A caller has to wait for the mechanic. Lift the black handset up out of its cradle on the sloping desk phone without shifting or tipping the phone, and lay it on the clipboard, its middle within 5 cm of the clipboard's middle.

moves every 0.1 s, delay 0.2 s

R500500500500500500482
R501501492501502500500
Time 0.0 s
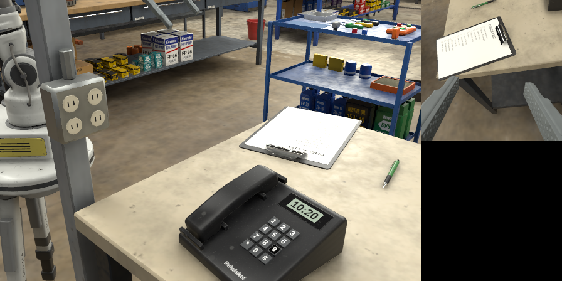C526 R483552529562567458427528438080e365494526

R502503481503505499500
R504506467506508499500
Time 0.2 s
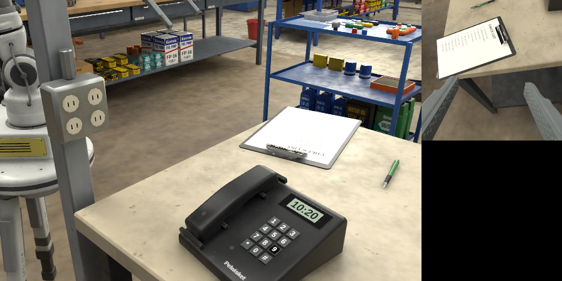C526 R483552530562567458427528438080e365494526

R505508457508510498500
R507509447509512498500
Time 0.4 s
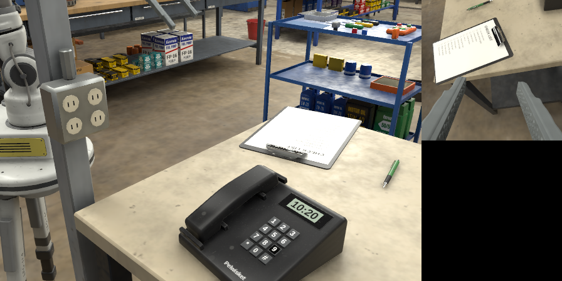C526 R483553525560567457425531442062e365494526

R507510443510513498500
R507510441510513498500
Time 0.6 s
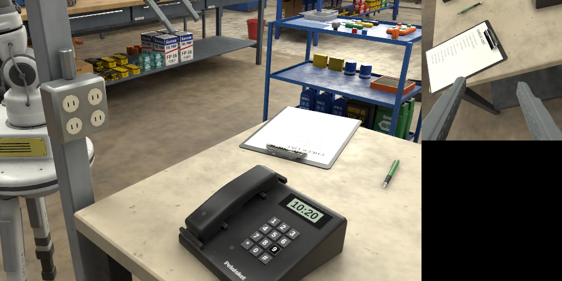C526 R485554515558569457421535449062e365494526

R507510440510513498500
R507510441509513497500
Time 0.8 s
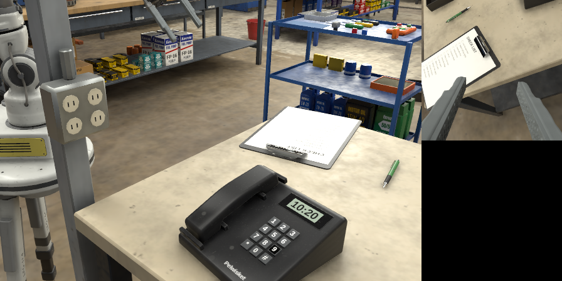C526 R486556507556571457418538457062e367494526

R508511441509514497500
R508511441509514498500
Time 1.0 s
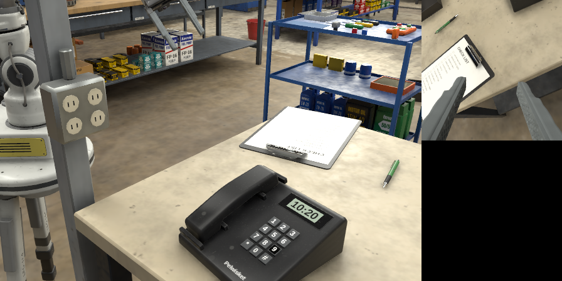C526 R487558492552574457415543470062e370494526

R508512441510513498500
R508512441510513497500
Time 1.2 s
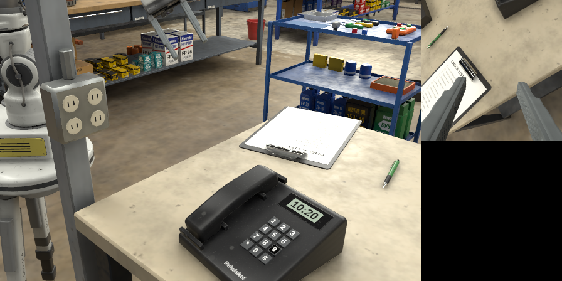C526 R488560483550575457414545478062e375494526

R508512440510514497500
R508513441510514498500
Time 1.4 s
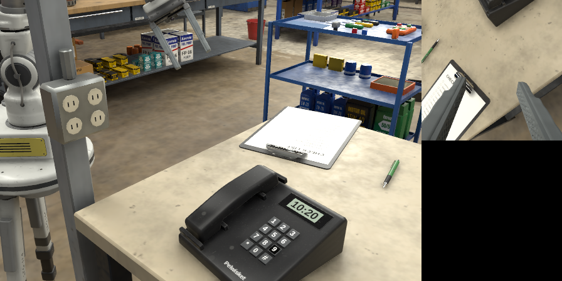C526 R490563468547578458413548492062e382494526

R508514442510514498500
R509515442510515497500
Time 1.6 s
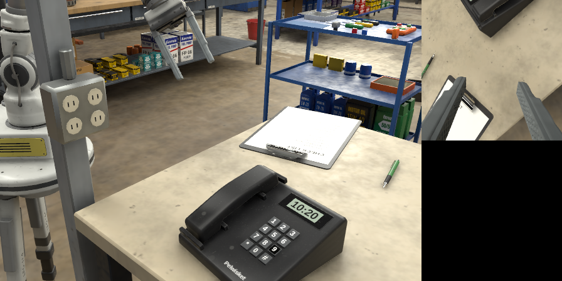C526 R492565456544580459413550504062e390495525

R510516443511515497500
R510517444511516497500
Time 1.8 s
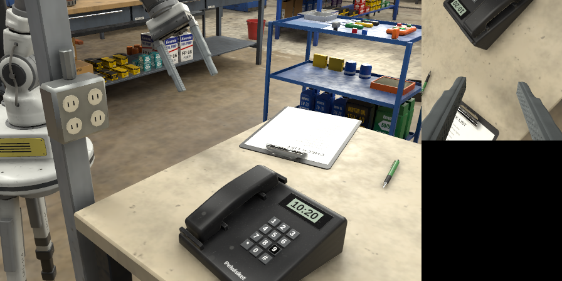C526 R494568445541582461415550516062e399497522

R510518446511516497500
R509519451512516497500
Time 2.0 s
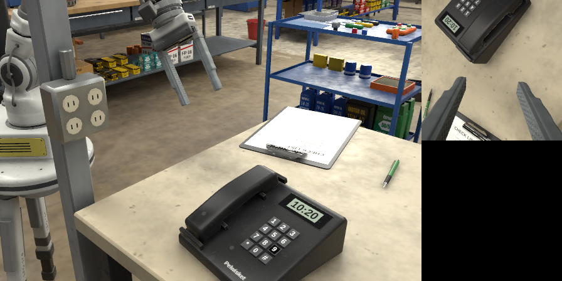C526 R495571436539584463417550526062e408501516

R509519454512517497500
R509519461512517497500
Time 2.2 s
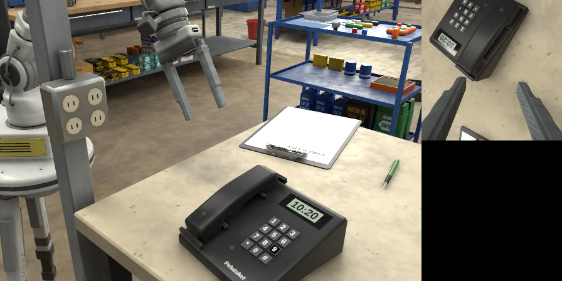C526 R497574425537586465422549539062e416506509

R510520466512517497500
R508520473511516497500
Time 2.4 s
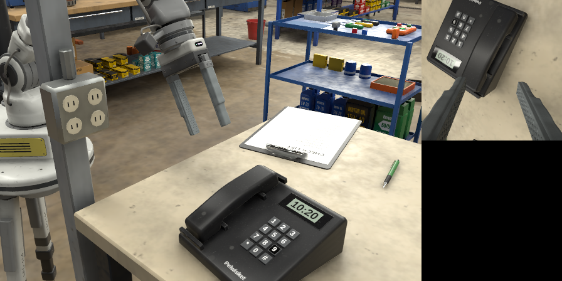C526 R498578416534589469428546552062e422513501

R507519481510514497500
R506515488508512497500
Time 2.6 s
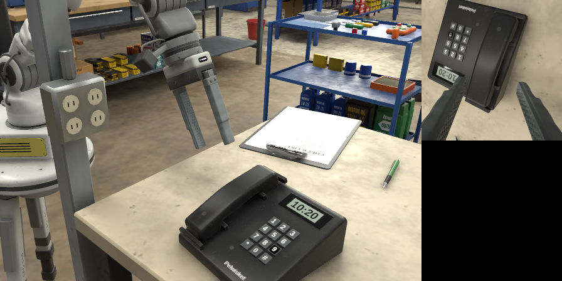C526 R501583407532591474438541566062e427520493

R505512493507509498500
R503507497504506499500
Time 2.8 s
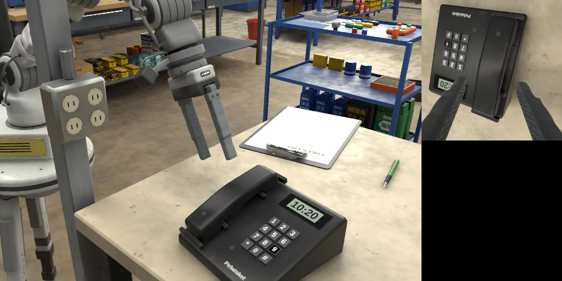C526 R502587404532592477445538575062e430526488

R501504499502503499500
hold
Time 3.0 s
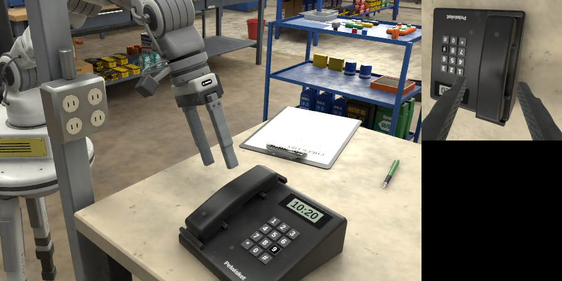C526 R503589403531593479450535579062e431530485

hold
hold
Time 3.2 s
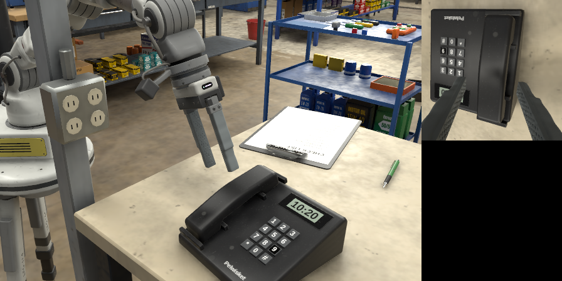C526 R503589403531593479452534580062e431531484

R504509498
R507519497
R510527495
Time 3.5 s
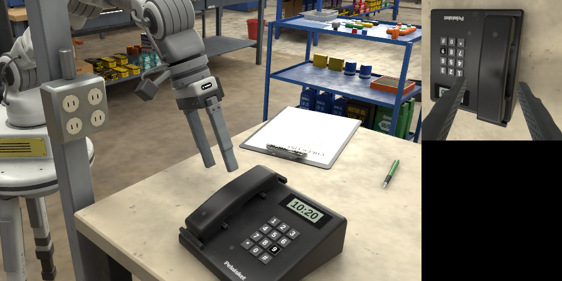C526 R503590403532593479452534580062e431531484

R509527495
R508524495
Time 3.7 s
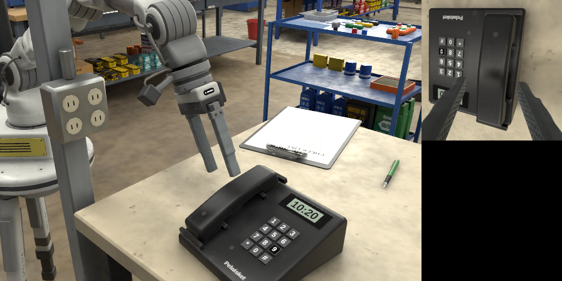C526 R504593402532593479452534580062e432533483

R506518496
R504510498
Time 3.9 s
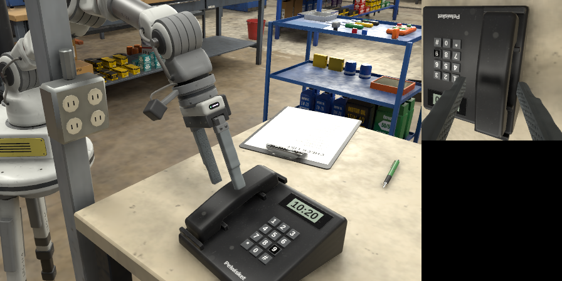C526 R506597401531593479451534580062e434536482

hold
hold
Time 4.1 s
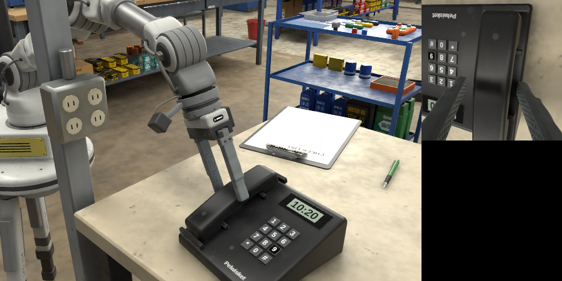C526 R507602401531593479451534580062e435538481

R500500500500500500460
R500500500500500500460
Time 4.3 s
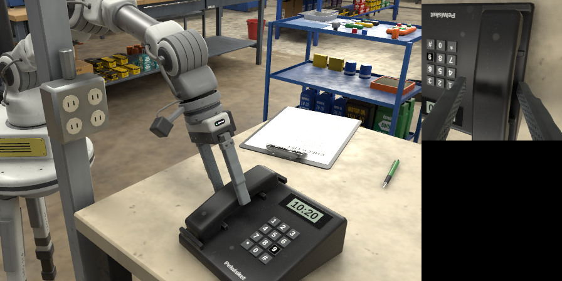C526 R508603400532593479452535580062e435539480

R499500500500500500460
R499500500500500500460
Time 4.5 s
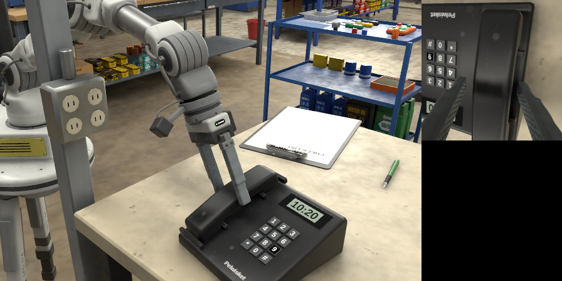C526 R508603400532593479452535580058e435539480

R500500500500500500490
R500500500500500500490
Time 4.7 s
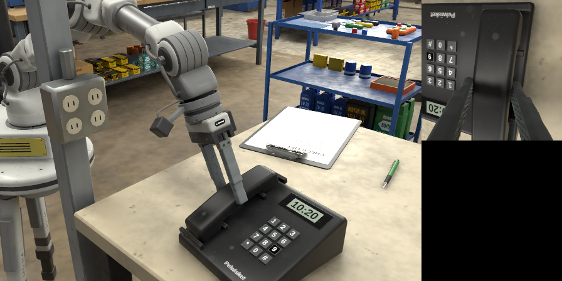C526 R508603400532593479452535580044e435539480

R500500500500500500490
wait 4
R499493499
R497486498
R497476499
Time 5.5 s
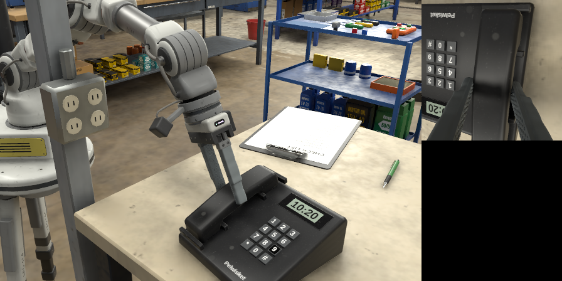C526 R508603400532593479452535580044e435539480

R499472504
R506468515499498501500e502491511
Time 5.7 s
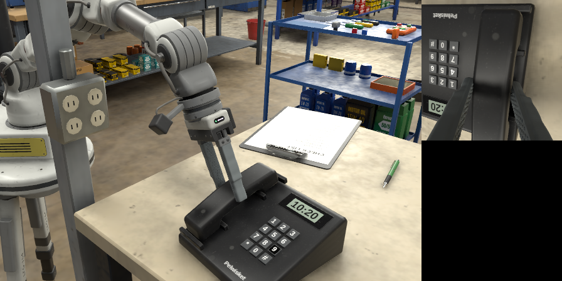C526 R508601400532593479451535580044e435538480

R512469527499496501500e505487519
R519474539498494502500e505484527
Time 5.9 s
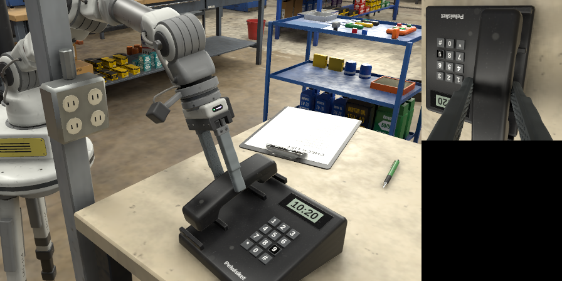C526 R507596400531593479451534580044e434537480

R521480546497492502500e505482531
R524485550496491502500
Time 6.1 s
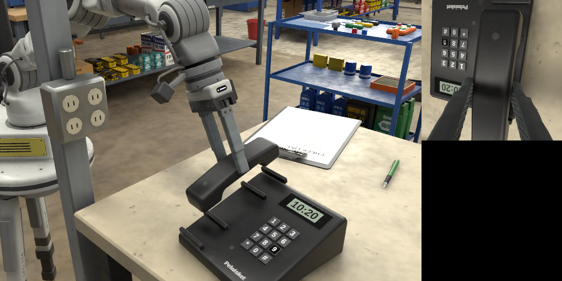C526 R509589405531593479449535579044e435535484

R525489552497490502500
R525493552497490503500
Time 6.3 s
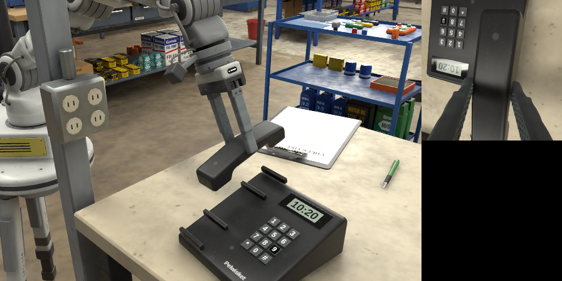C526 R512586411531593479446535577044e436531490

R526496553497490503500
R526498553496490503500
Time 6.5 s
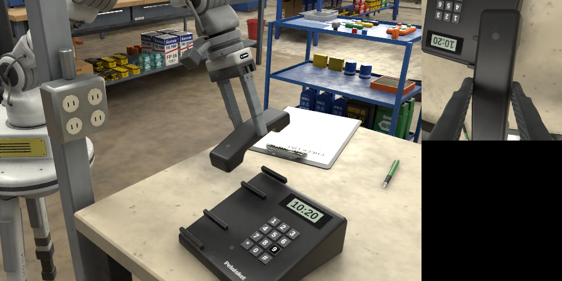C526 R517583421531593478441537572044e437528496

R526500552496490502500
R526502552497490502500
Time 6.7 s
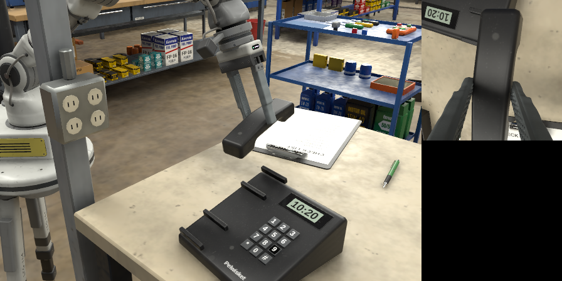C526 R524582434531593479434537565044e438526502

R526504552497491502500
R527506552497491502500
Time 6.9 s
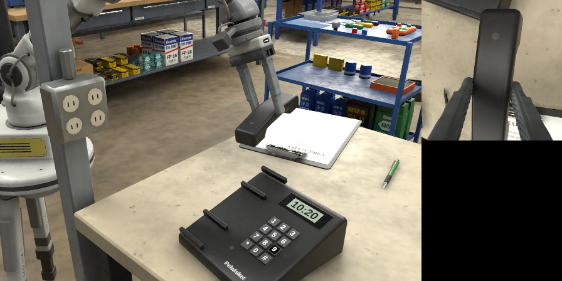C526 R529582445530593478429537559044e440526508

R527508553496490502500
R526510552496490502500
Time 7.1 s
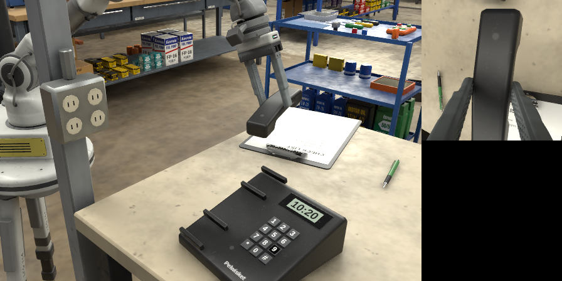C526 R533583452531593478426537555044e441526512

R526512552496490502500
R525514550497490502500
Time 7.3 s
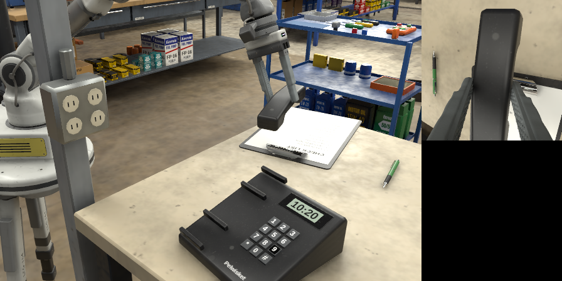C526 R538584463531593478422538550044e443527517

R525518549497490503500e517522521
R524522547497491502500
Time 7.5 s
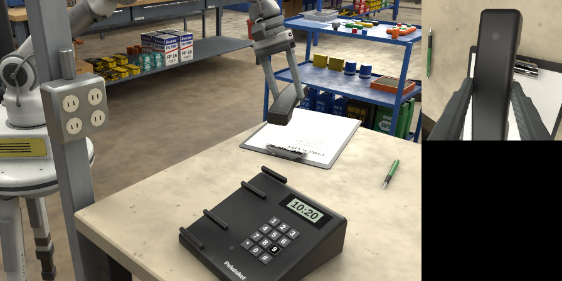C526 R545587476531592477417538541044e446530521

R523526546497492502500
R519528537498495501500
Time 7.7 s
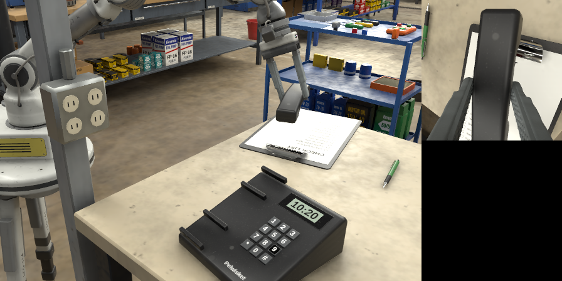C526 R550590485530593477414537535044e449533525

R515531529499497501500
R510530519
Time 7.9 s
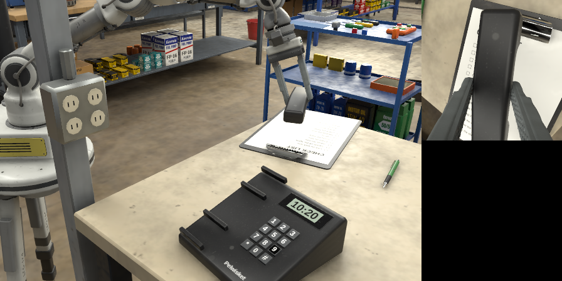C526 R555595495530592477411536529044e452538529

R505524510
R501513504
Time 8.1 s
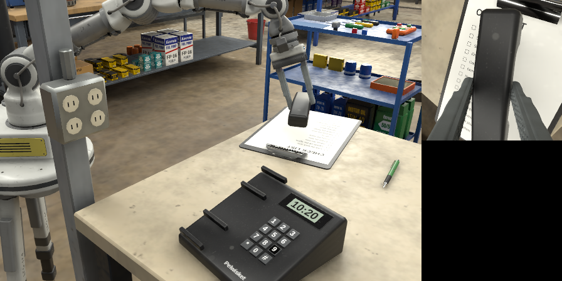C526 R558602501530593477410536527044e455543531

R500505501
hold
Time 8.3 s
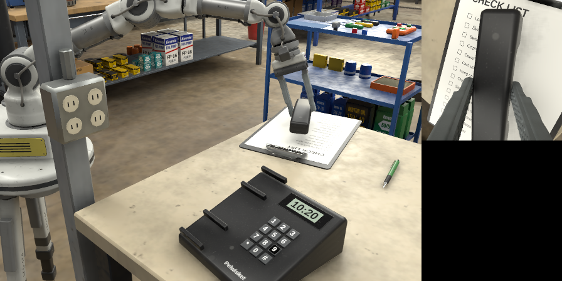C526 R559607503530593477410536526044e456546533

hold
R500505500
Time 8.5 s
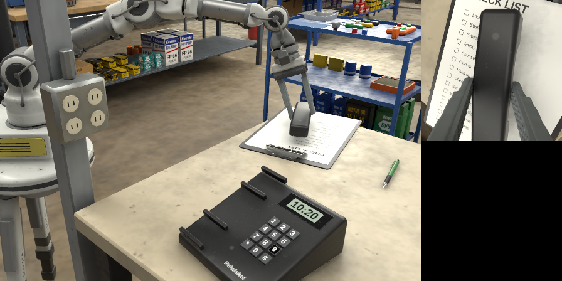C526 R559608504530593477410536526044e456546533

R500509500
R500512500
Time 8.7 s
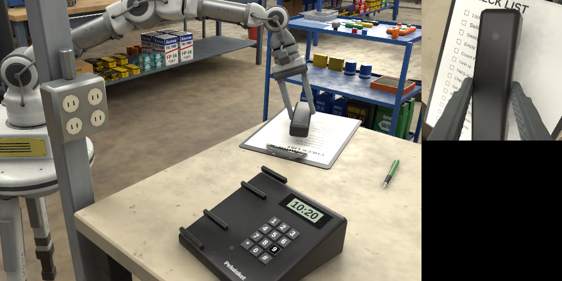C526 R559608504530593477410536526044e456546533

R500510500
R500508500
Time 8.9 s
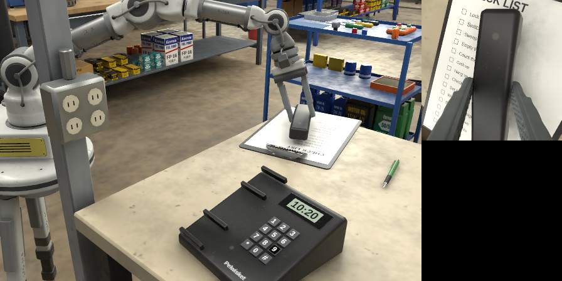C526 R559611504530593477410536526044e456546533

R500505500
R500502500
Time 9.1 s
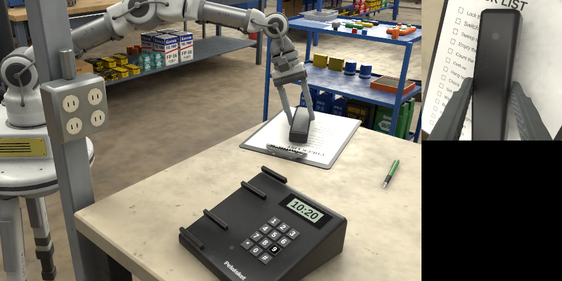C526 R559613504530593477410536526044e456547533

hold
hold
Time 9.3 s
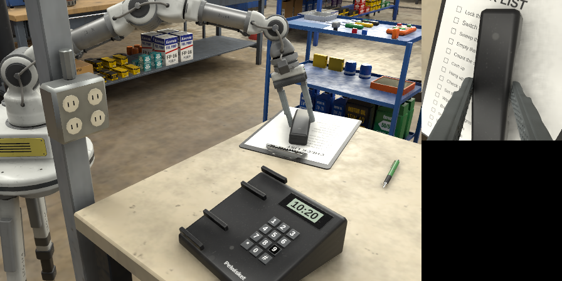C526 R559614503530593477410536526044e456547533

R500500500500500500510
R500500500500500500508
hold
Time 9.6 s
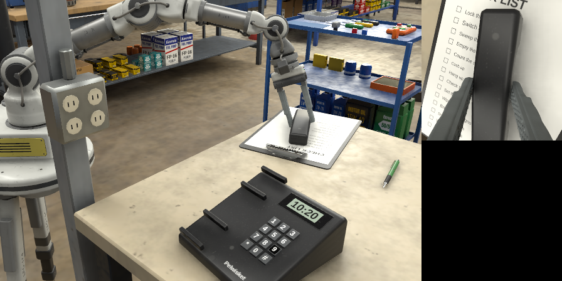C526 R559614504530593477410536526044e456547533

hold
R498495501
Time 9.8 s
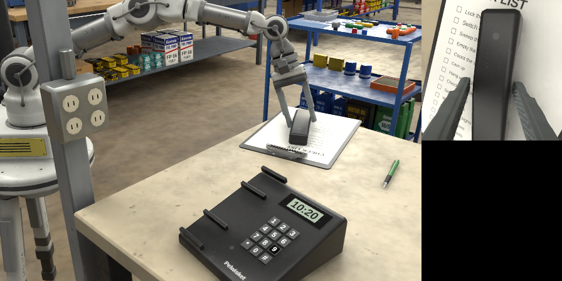C526 R559614504530592477410536526052e456547534

R495486503
R492475506
R490466508
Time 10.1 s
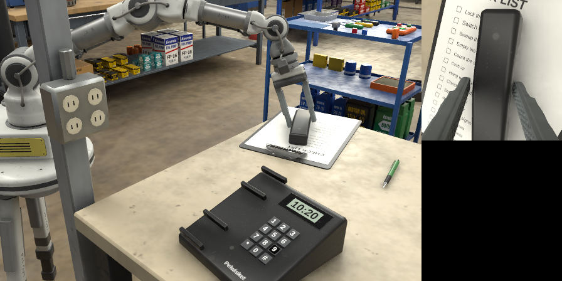C526 R559614504530593477410536526052e456547534

R490461508500500500528
R491460507
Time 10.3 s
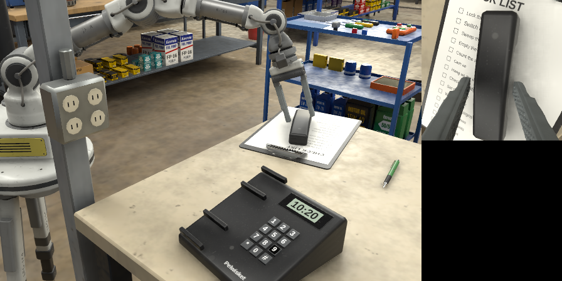C526 R558610504530593477410536526052e455543534

R493465505
R495472504
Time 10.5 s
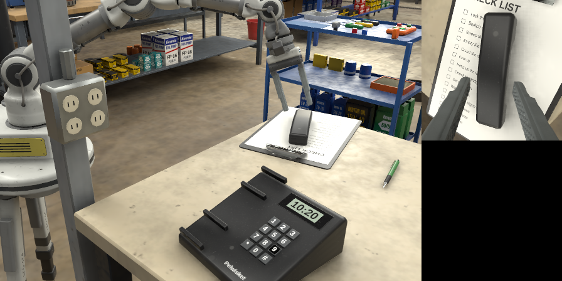C526 R556603506530592477410536526052e452539535

R496481503
hold
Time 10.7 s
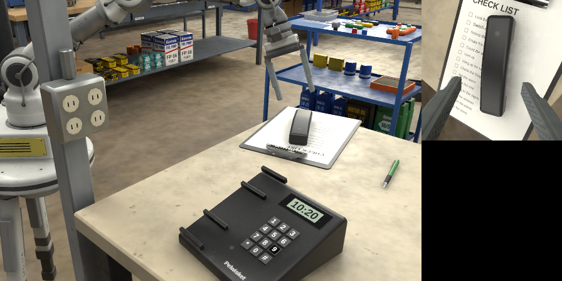C526 R554594507530592477411536526080e450536536

hold
hold
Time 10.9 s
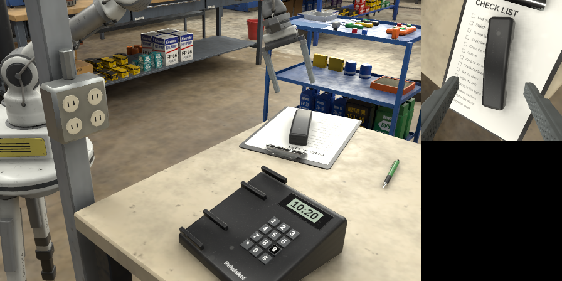C526 R553590508530593477410536526080e450535536

hold
hold
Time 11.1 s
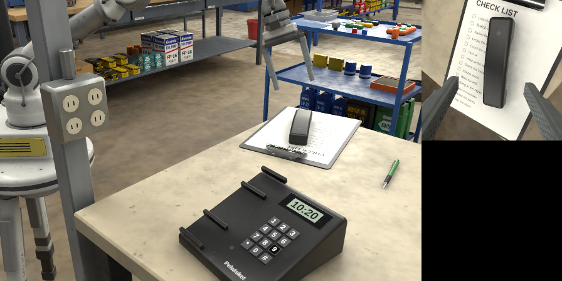C526 R553589508530592477410536526080e449535536

hold
hold
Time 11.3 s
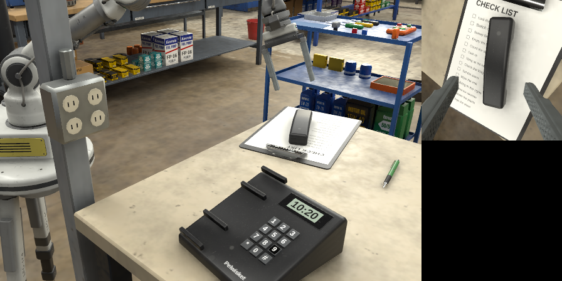C526 R553589508530593477410536526080e450535536

hold
hold
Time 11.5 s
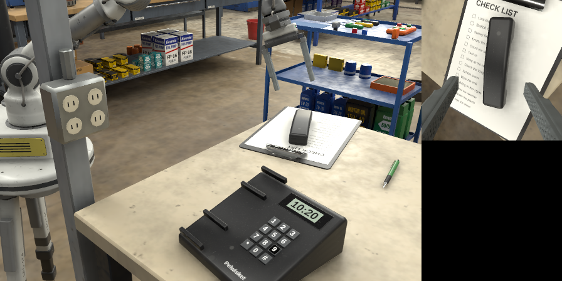C526 R553589508530593477410536526080e450535536

hold
hold
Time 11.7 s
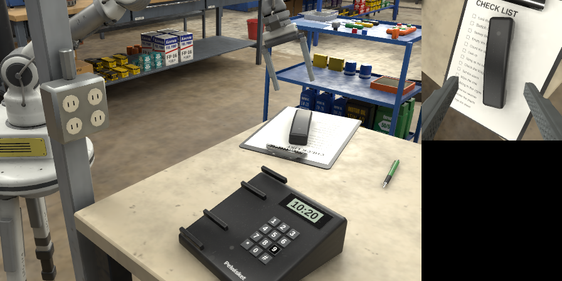C526 R553589508530593477410536526080e450535536

hold
hold
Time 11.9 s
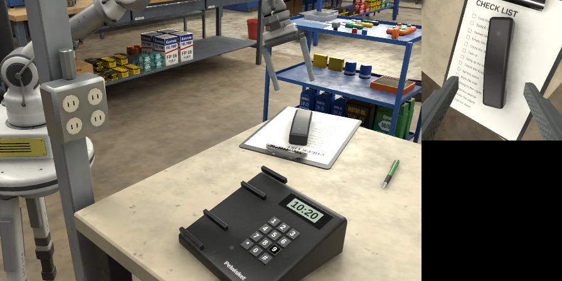C526 R553589508530593477410536526080e450535536

hold
hold
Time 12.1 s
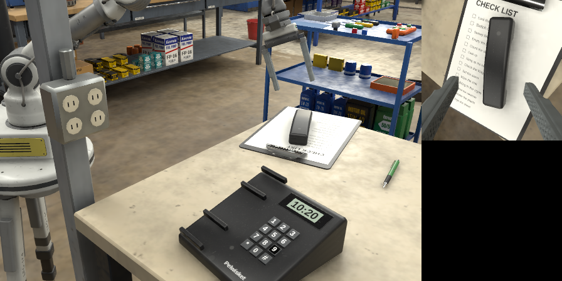C526 R553589508530593477410536526080e450535536

hold
hold
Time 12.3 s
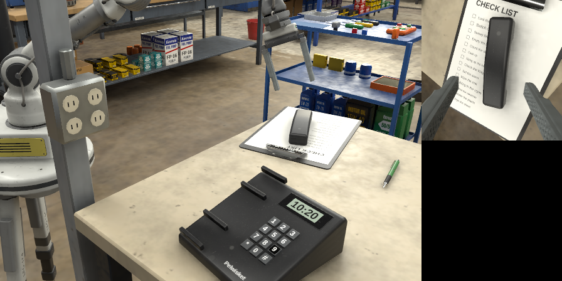C526 R553589508530593477410536526080e450535536

hold
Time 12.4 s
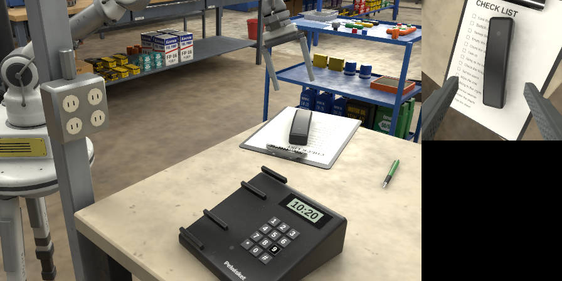C526 R553589508530593477410536526080e450535536

hold
hold
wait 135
done
